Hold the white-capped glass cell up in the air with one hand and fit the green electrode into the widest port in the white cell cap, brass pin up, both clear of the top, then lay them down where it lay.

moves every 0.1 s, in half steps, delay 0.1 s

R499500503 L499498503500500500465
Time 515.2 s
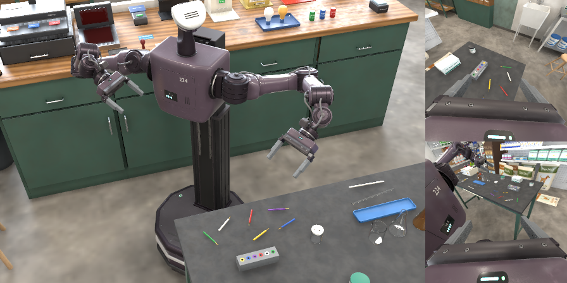C540 R419752616577547457448507415110e347764706 L553769544437556447435498576110e587752654

L494512492504496500500
L487532475511490499460
L474550462517484498460
R501498502 L462562457521478496460
L453560461521474496463
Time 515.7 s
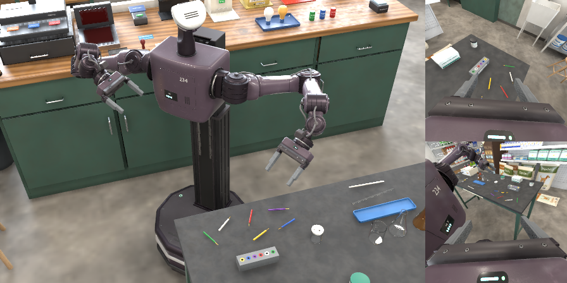C540 R419752616577547457448507415110e347764706 L548778538442562447428491569076e589752649

L452548473521474496500e508504453
L456538484521474496500
L457532491521472496500
L457528495521470496500
L456526498521470496500
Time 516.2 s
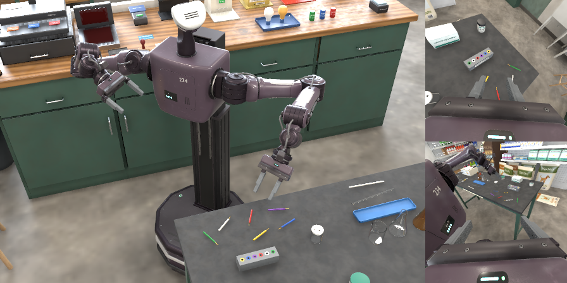C540 R419752616577547457448507415110e347764706 L536791531458575449413482545046e591751636

L453526497521468496500
L452526498518468495500
L448526500515468494500
L448526500515468494500
L448528500515468494500
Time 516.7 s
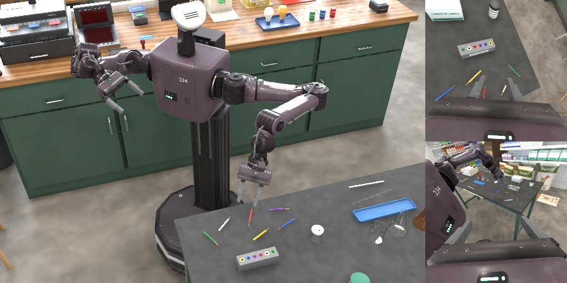C540 R419752616577547457448507415110e347764706 L522798530476585453403480513046e590747617

L448526500513466495500
L454522501512468496500
L460518500509474495500
L463518503507476496500
Re500500500 L466518504507478496500e455482438
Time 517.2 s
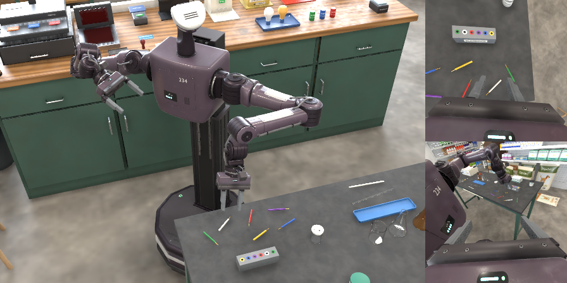C540 R419752616577547457448507415110e347764706 L509805529493591459403485483046e580745592

L471514501504480495500e455466447
L474510498504480494500e450460447
L473512500504482495500e452460455
L465518502506476495500e434460446
L455520501505470493500e412454438
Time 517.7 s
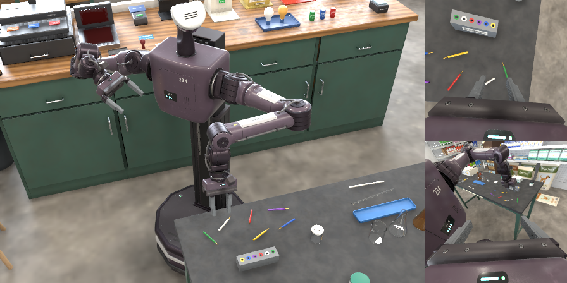C540 R419752616577547457448507415110e347765706 L501809529503593462406489466046e568738578

L451524501505468493500e397458440
L451522501503466492500e396464450
L457522504503470492500e402470463
L465516502502476495500e417480475
L476510501501484497500e441486485
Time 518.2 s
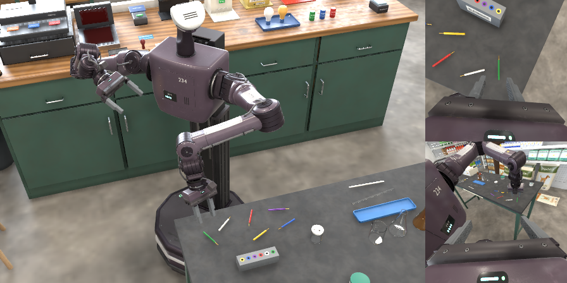C540 R419752616577547457448507415110e347765706 L488816528522593470422498438046e542727563

L487506502501492497500e462492492
L495502503502496499500e478496496
L499500503500498500500e487490500
Le489488501
hold
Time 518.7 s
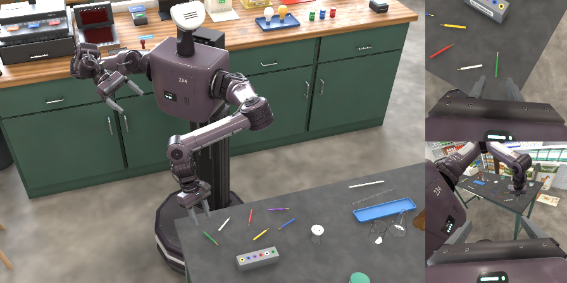C540 R419752616577547457448507415110e347765706 L485818528525593472426500433046e532724561

Le494492501
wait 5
L503498501
hold
hold
L509516495500500500482
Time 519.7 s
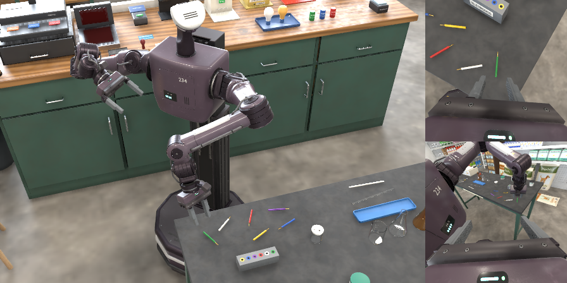C540 R419752616577547457448507415110e347765706 L485818528525593472426500433046e532722562

L516536487500500500472
L518546482
L518546482
L516536487
L512524492
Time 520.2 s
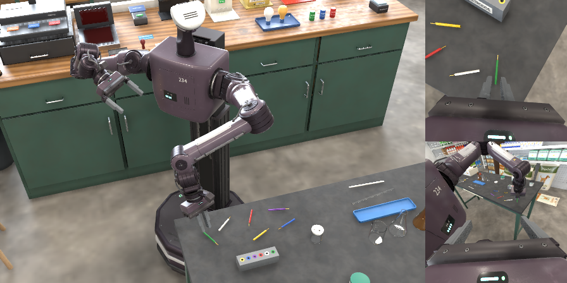C540 R419752616577547457448507415110e347765706 L488827524525593472426500433018e532727560

L506518495
L504514495
L504508498
L503504501
hold
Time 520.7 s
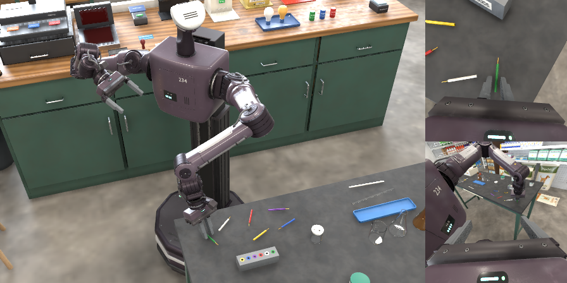C540 R419752616577547457448507415110e347765706 L490832522526593472426500433018e532730560

hold
L501498502500500500482
hold
hold
hold
L501498502
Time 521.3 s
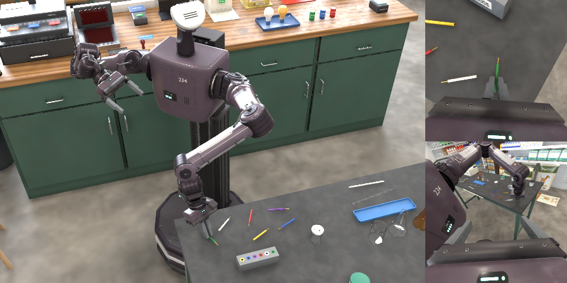C540 R419752616577547457448507415110e347765706 L490832522526593472426500433005e532730560

hold
hold
hold
L501474502
L501446502498504501500
L502428499488512499500e522464516
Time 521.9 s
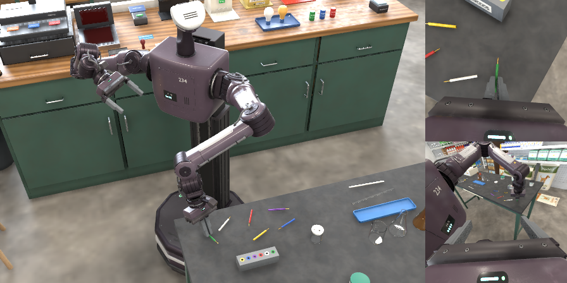C540 R419752616577547457448507415110e347765706 L490829522525593472426500433005e533729560

L505422497479518499500e528464519
L508422498475522499500e539470523
R503500501500500500495 L510430497475524499500e544478525
R511504487501500497500 L512448496474524498500e542490521
R523506470500502496483 L510464497474524498500e540502517
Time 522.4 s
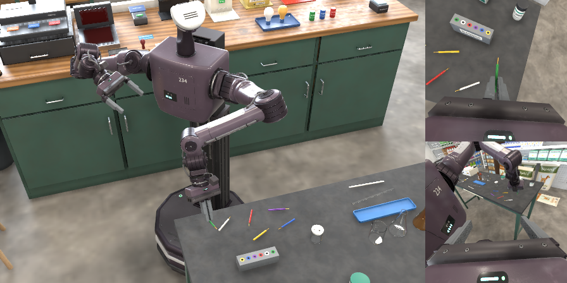C540 R419752616577547457449507414110e347765706 L491808521518584449414488450005e544720566

R533508451501502493500e487506439 L507476496475524499500e539506518
R543512440503500492470e488532398 L505482497478522500500
R551514429503500492500e497538385 L504482498476522501500
R555516424502502490482 L504480500475524499500e559544523
R559516422503502489500 L508478503475526499500e576572535
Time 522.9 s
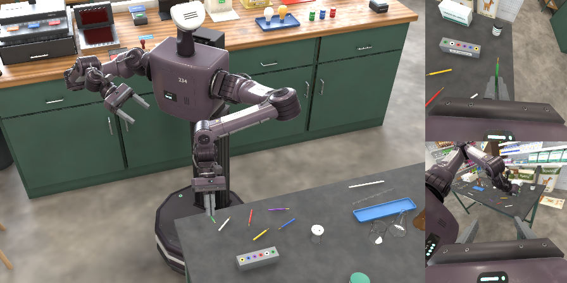C540 R430755599581542458449513415073e345768687 L492802520504570428405480475005e556722572

R561516421503502489487 L508478503473526500500e591588559
R556514429502502490500 L505480502476524501500e588588574
R547512438502502490500 L504482503479520499500
R539510444503502492487 L503484505480518501500e566576597
R536510443501502493500 L501482506480518501500e554562600
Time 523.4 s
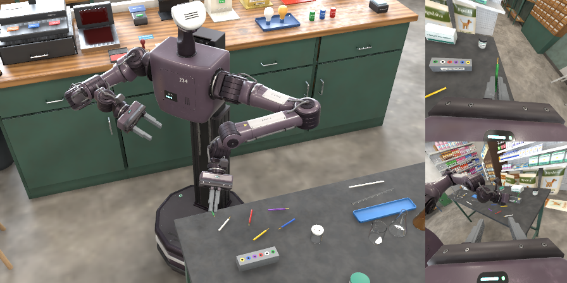C540 R445760579584535458450521416047e351775662 L494798520488553416402478500005e578744589

R538510442500502491500 L506478504479520499500e543540597
R541512440502502490494 L505476502478520500500e530516575
R547514431503502489500 L504478503476524501500e521490559
R552514422503502487500 L505476504473526500500e514482545
R555516420503502487500 L505474506470526499500e510478533
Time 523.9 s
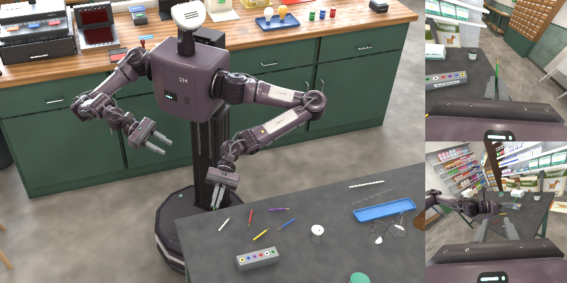C540 R456763563586530458451526417034e361778647 L496793521474538411404480520005e588753612

R555516420503504487500 L505474506471526501500e507482528
R555514422503504487500 L505476509473526500500
R555514422502502490500 L505476509472526499500
R555512427502502490500 L505478509475524499500
R556512433502502490500 L505482509478522500500
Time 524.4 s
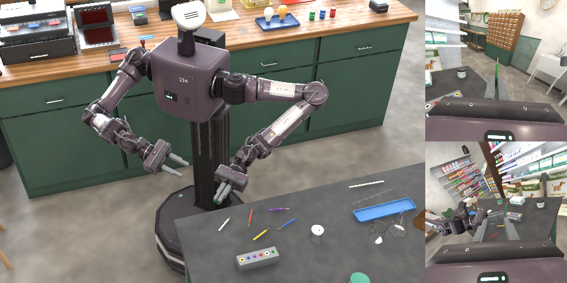C540 R473768538588521458453534419034e376779631 L498786522450513414413491549005e590749622

R556510447501502493500 L505484509479520499500
R553510459500502496500 L505486509484516499500
R544506473 L502488508489510501500
R535502484 L500492504494506501500
R518500495
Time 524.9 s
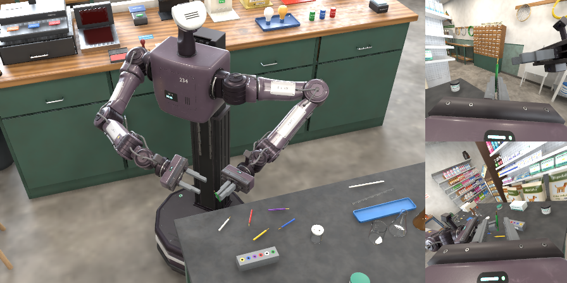C540 R488772525589518457454537419034e391775621 L500783524438500421421499562005e591747625

R504500500
R501498502
hold
R499498503
hold
hold
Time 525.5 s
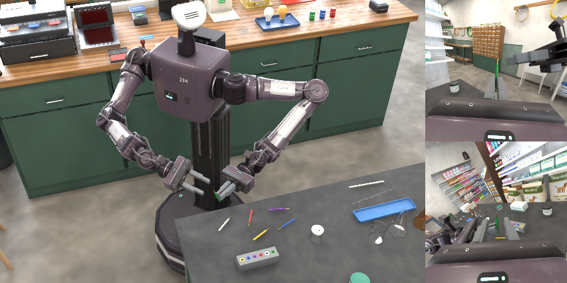C540 R489772524589517457454537419034e393775620 L499783524438500422422500562005e591747625

hold
hold
R498496505 L498496505
R497496508 L496496506
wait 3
R517500494500500500486
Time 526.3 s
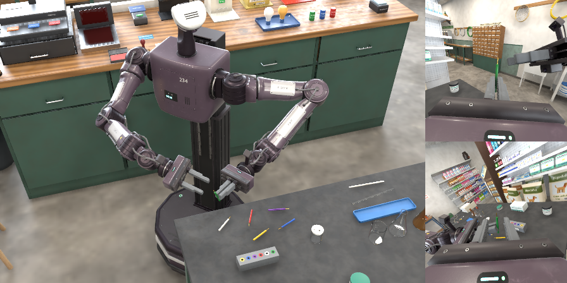C540 R489772524589517457454537419034e393775620 L499783524438500422422500562005e591747625

R531504486 L499498503
R534504487
R527502491
R519502493
R513502495
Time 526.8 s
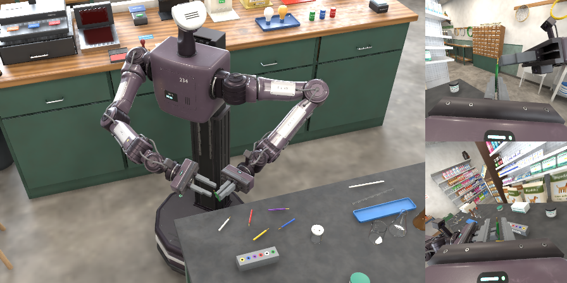C540 R496773521589518457454537419023e399773617 L499783524438500422422500562005e591747625

R506500499
hold
R502498504
R500498504500500500480
hold
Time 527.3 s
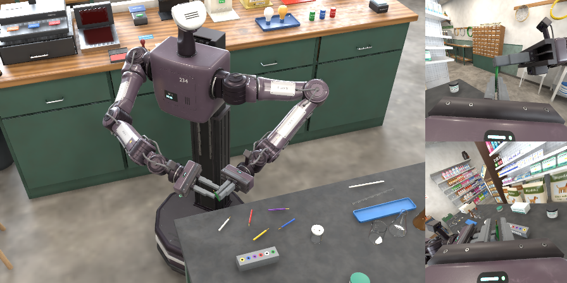C540 R498774520589518457454537420020e401772616 L499783524438500422422500562005e591747625

hold
hold
hold
hold
hold
hold
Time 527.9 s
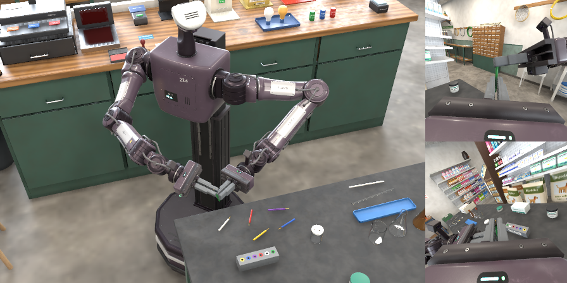C540 R498774520589518457454537420005e401772616 L499783524438500422422500562005e591747625

hold
hold
L499498503499500498519
hold
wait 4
L508498516
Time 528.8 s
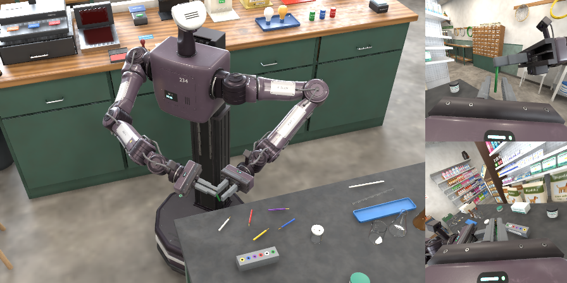C540 R498774520589518457454537420004e401772616 L499783524438500422422500562024e591747625

L525498536e504492547
L548502545502500499507e502484569
L571508542505498497500e496472579
L587516529510496493519e490464573
L595524514513496491500e488464560
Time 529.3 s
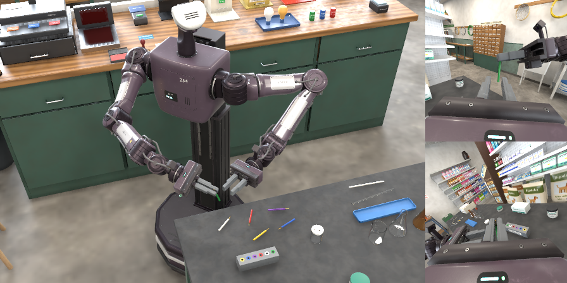C540 R498774520589518457454537419004e401772616 L510784532438503421421500562024e591743640

R501500502496500502500 L599528505515496490531e488468542
R505502502490500507500 L602528501517494489500e489468531
R509502504482500514500 L604528501517494489537e491470518
R512502505476500519500 L605528502517494489500e493476508
R511504503474500520500 L605528502516494487520e495478503
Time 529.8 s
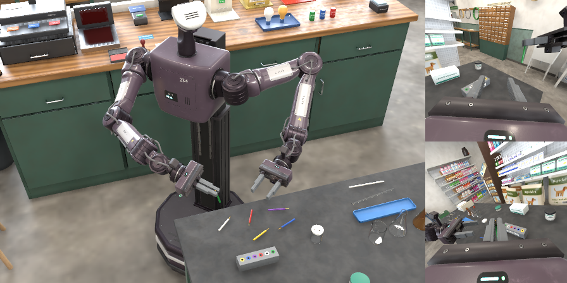C540 R499774520588519456452531418004e401771616 L535791533443519420419499558051e587733652

R511504503474500520500 L605528502516494487500e497482495
R509502504480500517500 L602526501517494489500e499484489
R506500504486500512500 L602526501517494489500e502486481
R504500503490500507500 L602530501519494488500e505492475
L599532501518494486500
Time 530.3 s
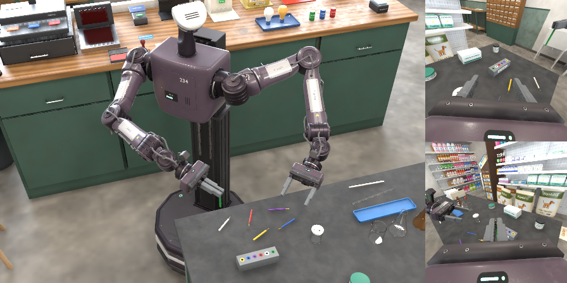C540 R502775520584524451449502414004e400769615 L567800534451539422415499553078e586728651

L591540498516494487500
L580552495515494490500
L556554491513496491500
L520546490508498494500
L498532492503498496500
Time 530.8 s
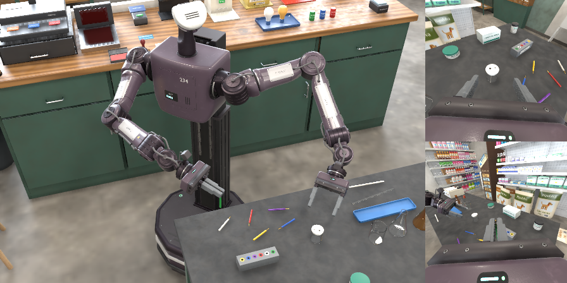C540 R503776520584525451449500414004e400769615 L591813532459556428413499549078e588728641

L495514498
L496502502
hold
hold
hold
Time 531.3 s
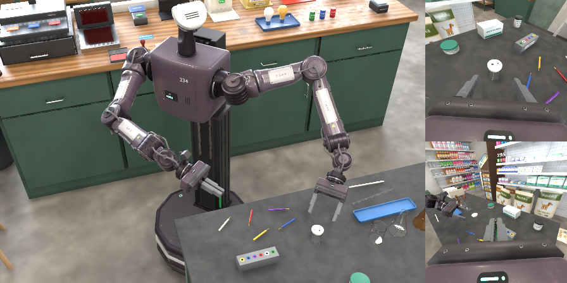C540 R503776520584524451449500414004e400769615 L591818531461557428412500548078e589730638

L499498503
L498500501
L493508486
L487516471500500500496
L485522463
L483524464500498500488
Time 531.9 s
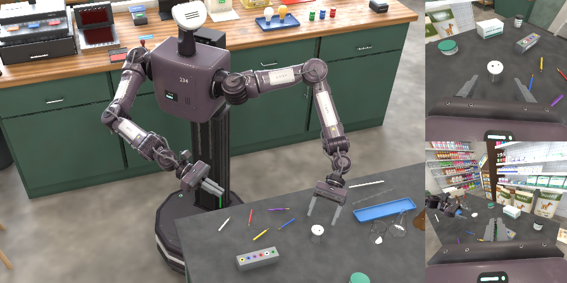C540 R503776520584524451449500414004e400769615 L589820527460557428412500548078e590732634

L482522469
L484520472
L485518476
L487516480
L492508488
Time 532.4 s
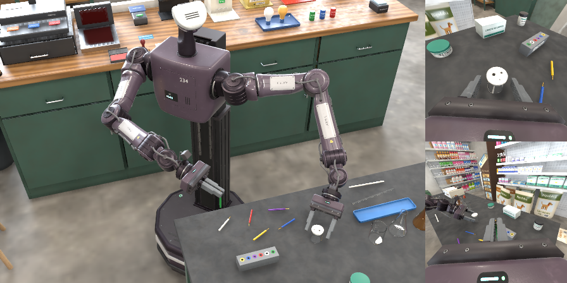C540 R503776520584524451449500414004e400769615 L585826518461557428412500548066e590737625

hold
hold
L498498505500500500470
hold
L499498503
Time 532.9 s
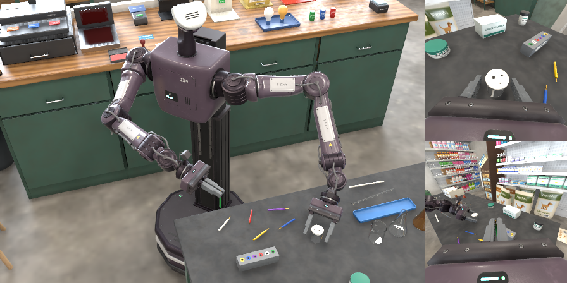C540 R503776520584524451449500414004e400769615 L584828516461557428412500547066e590738624

hold
hold
hold
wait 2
L499470503500504500500e500496509
L495442503500508500500
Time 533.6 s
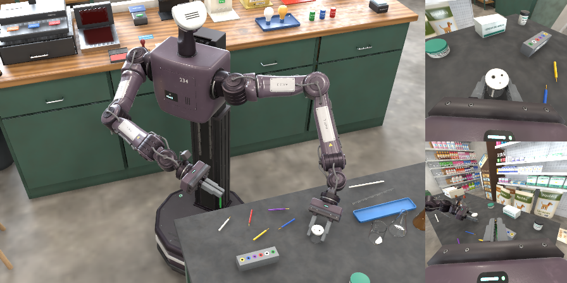C540 R503776520584524451449500414004e400769615 L584828516461557428412500547039e590738624

L480434506500510500500
L462438506500514500500
L438450507499516498500
L416468507500518500500
L401480508500520500500e498494492
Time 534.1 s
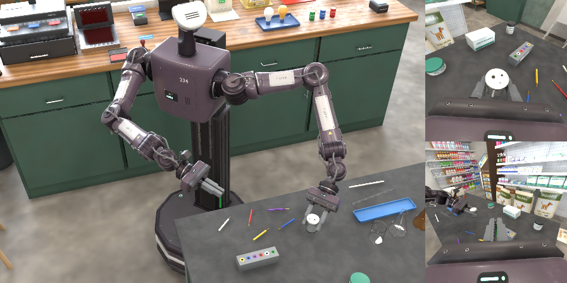C540 R503776520584524451449500414004e400769615 L576813516454558433418500557039e590731629

R500498504 L394488508498522501500e500502487
L392492508498520501500e500502482
L391494511500520500500e500506478
L393494510500520500500
L392494508500520500500
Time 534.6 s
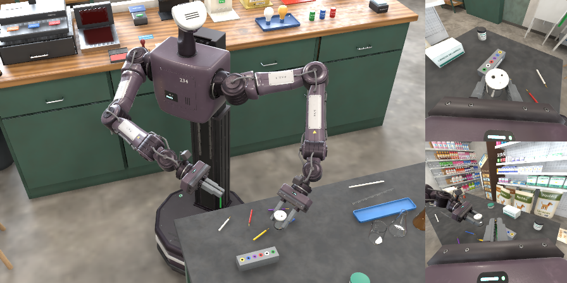C540 R503776520584524451449500414004e400769615 L547810518441557443430500572039e589730626

L393494510500518500500
L393494510500518500500
L395494511500520500500
L395494511500520500500
L402492510500518500500
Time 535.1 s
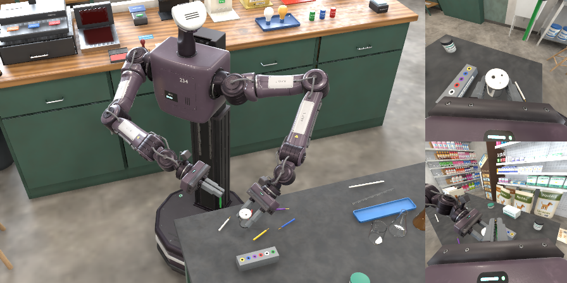C540 R503776520584524451449500414004e400769615 L520810520433558454443500582039e588733616

L412488509500516500500
L444478509500510500500
L476470506500504500500
L493476504
hold
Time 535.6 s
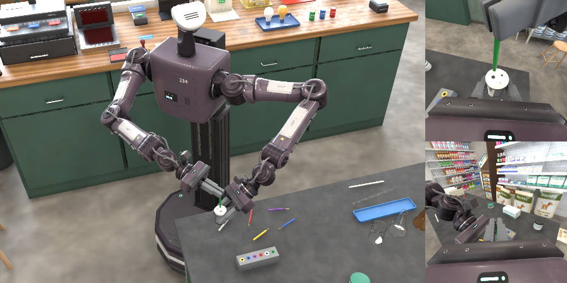C540 R503776520584524451449500414004e400769615 L498805521427558463455500589039e587737608

hold
hold
hold
R497504504
R497508504
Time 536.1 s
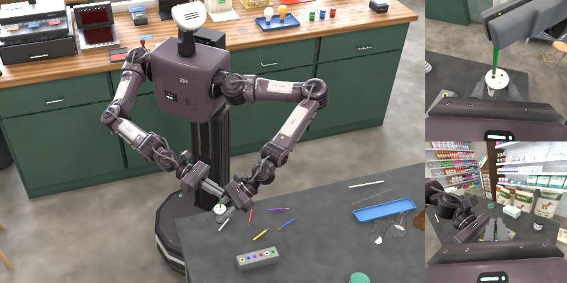C540 R503776520584524451449500414004e400769615 L498805521427558464455500589039e587737608

R499508503
R499506503
hold
hold
hold
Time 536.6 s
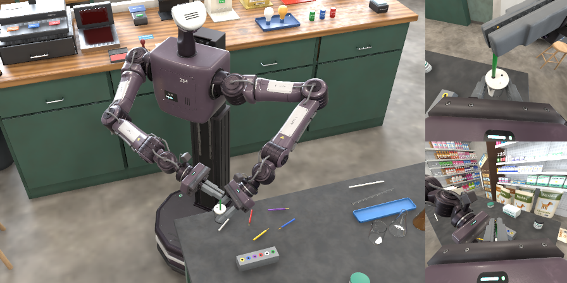C540 R503778520584524451449500414004e400770616 L498804521427558464455500589039e587737608

R498500505
hold
R499498503
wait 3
R499500503
R499502503
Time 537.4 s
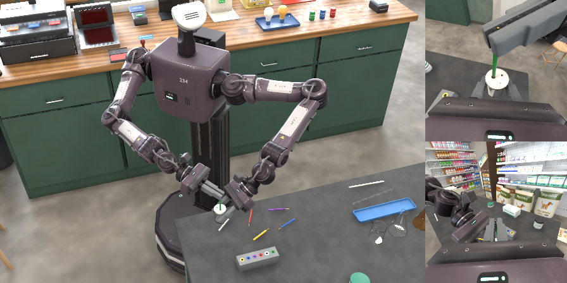C540 R503778520584524451449500414004e400770616 L498804521427558464455500589039e587737608

R499504503
R500508504
R500520504
R499528503
R499530503
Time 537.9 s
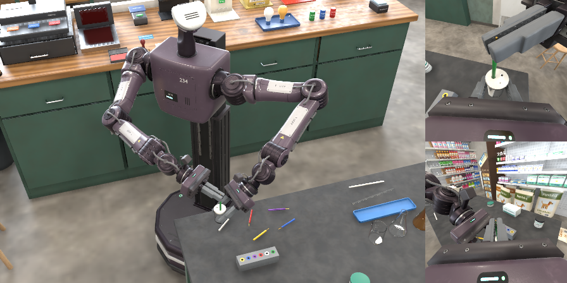C540 R503781520584525451449500414004e401771616 L498805521427558464455500589039e587737608

R499532503e513520507
R497532504
R498530505
R500522504
R499514503
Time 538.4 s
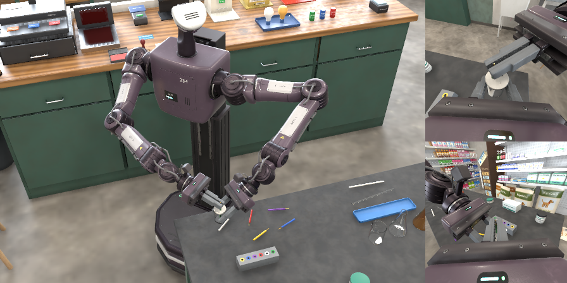C540 R503790520584524451449500414004e402776617 L498804521427558464455500589039e587737608

R499506503
hold
hold
R500500504500500500516
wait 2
R499498503
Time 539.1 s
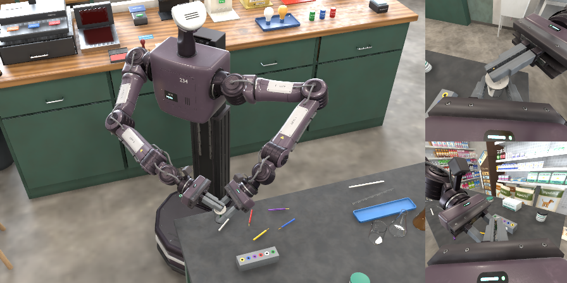C540 R503793520584524451449500414004e403776618 L498805521427558464455500589039e587737608

hold
hold
R496496506
R479494515
R459490526500500500508 L504498503e503508501
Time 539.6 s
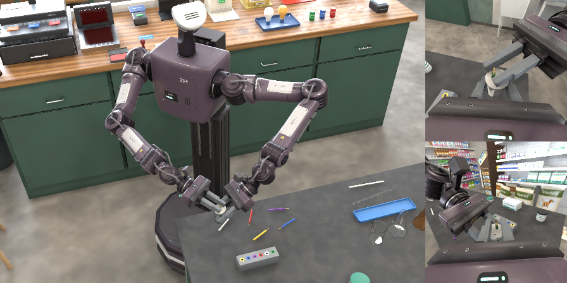C540 R502793520584524451449500414020e402776618 L498804521427558464455500589039e587737608

R442486536 L520498503500496500500
R433482544500500500522 L541500501500490500500
R431478545 L569504498500486500500
R438478541 L588504495498482501500
R451482532 L598506494498480501500
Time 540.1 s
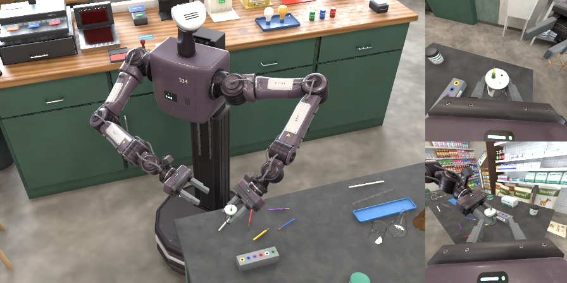C540 R485788530583525450449500414050e386780625 L510805520430558457448500585039e588735613

R466488522 L601506495500480500500e506490538
R484494513 L603506494500480500500
L603504494500478500500
R499498503 L601506495500478500500
L601506495499480498500
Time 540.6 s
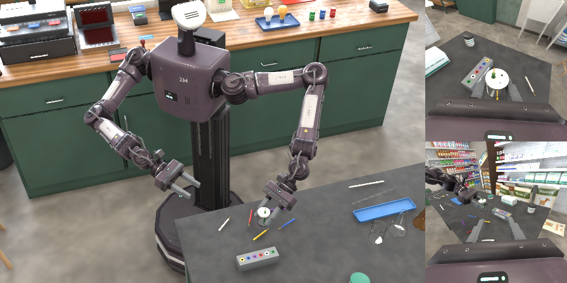C540 R479786534583525451449500414050e379779630 L535807518439557446433500575039e589730625

L600504498500480500500
L602504497500478500500e501506515
L601506495500478500500e502510513
L599508496499478498500e502510504
L590516496499480498500e503512496
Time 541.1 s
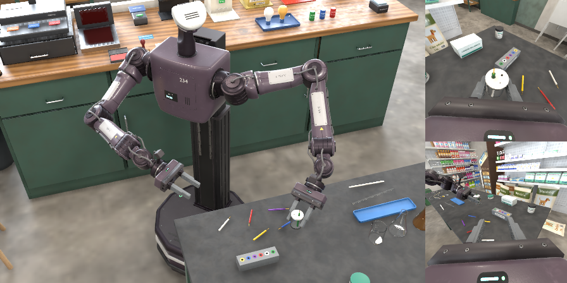C540 R479786534584525451449500414050e378780630 L567810517453557433418500558039e589730630

L580528497500482500500e504522491
L555542498500488500500
L532552501499494498500
L514552502
L505546502
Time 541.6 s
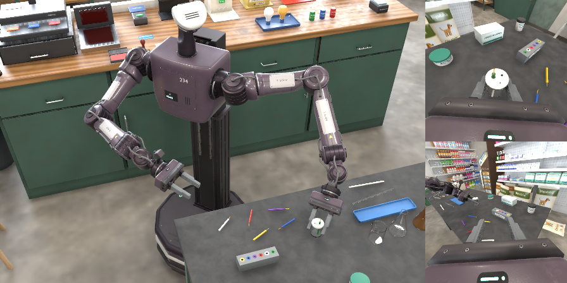C540 R479786534584525451449500414050e378780630 L584821516461558428412500548039e590735628

L502534504
L499520503500500500529
L499508503
L497502504
hold
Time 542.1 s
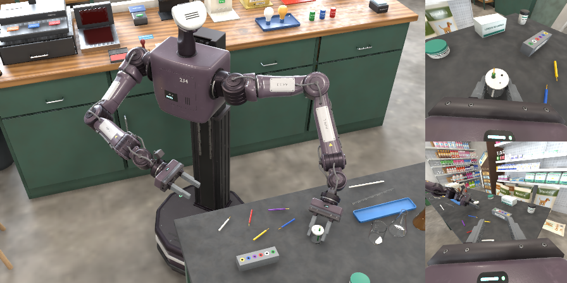C540 R479786534584525451449500414050e378780630 L584828516461558428412500548039e590739624

hold
hold
hold
hold
L507484519
L517470536500500500503
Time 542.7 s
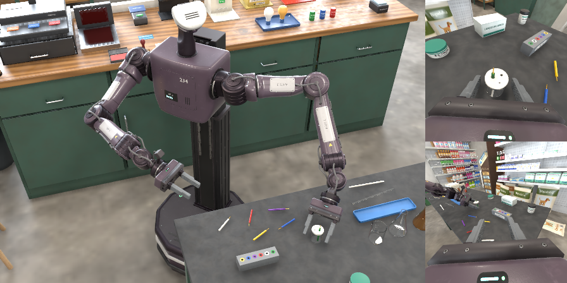C540 R479786534584525451449500414050e378780630 L584828516461558428412500548068e590739624

L525456548
L527448552498500501510
L526442550e494474550
L523442544
L516452535
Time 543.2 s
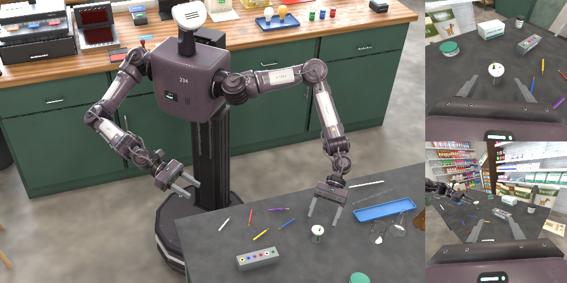C540 R479786534584525451449500414050e378780630 L590817527461557428412500548078e589731637

L510466524
L506482512
hold
hold
hold
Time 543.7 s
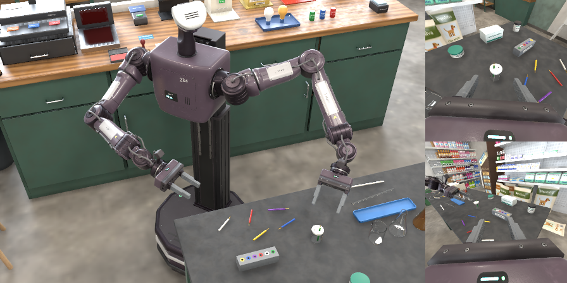C540 R479786534584525451449500414050e378780630 L593809533461557428412500548078e588726642

L497498504
hold
hold
hold
hold
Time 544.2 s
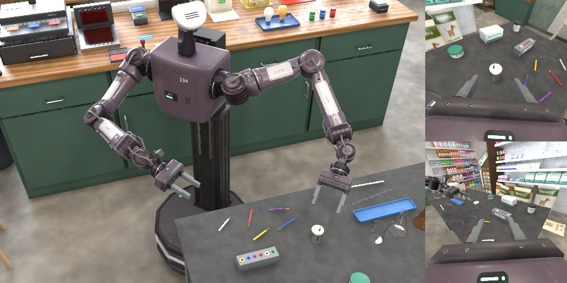C540 R479786534584525451449500414050e378780630 L593809533461557428412500548078e588726642

hold
hold
hold
hold
hold
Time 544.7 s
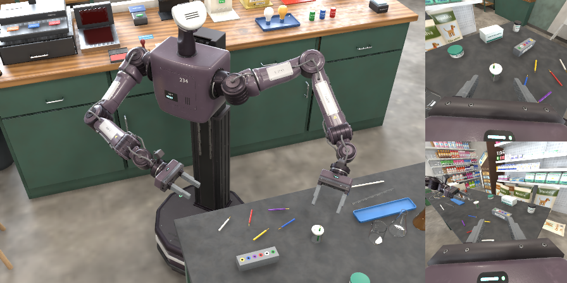C540 R479786534584525451449500414050e378780630 L593809533461557428412500548078e588726642

done
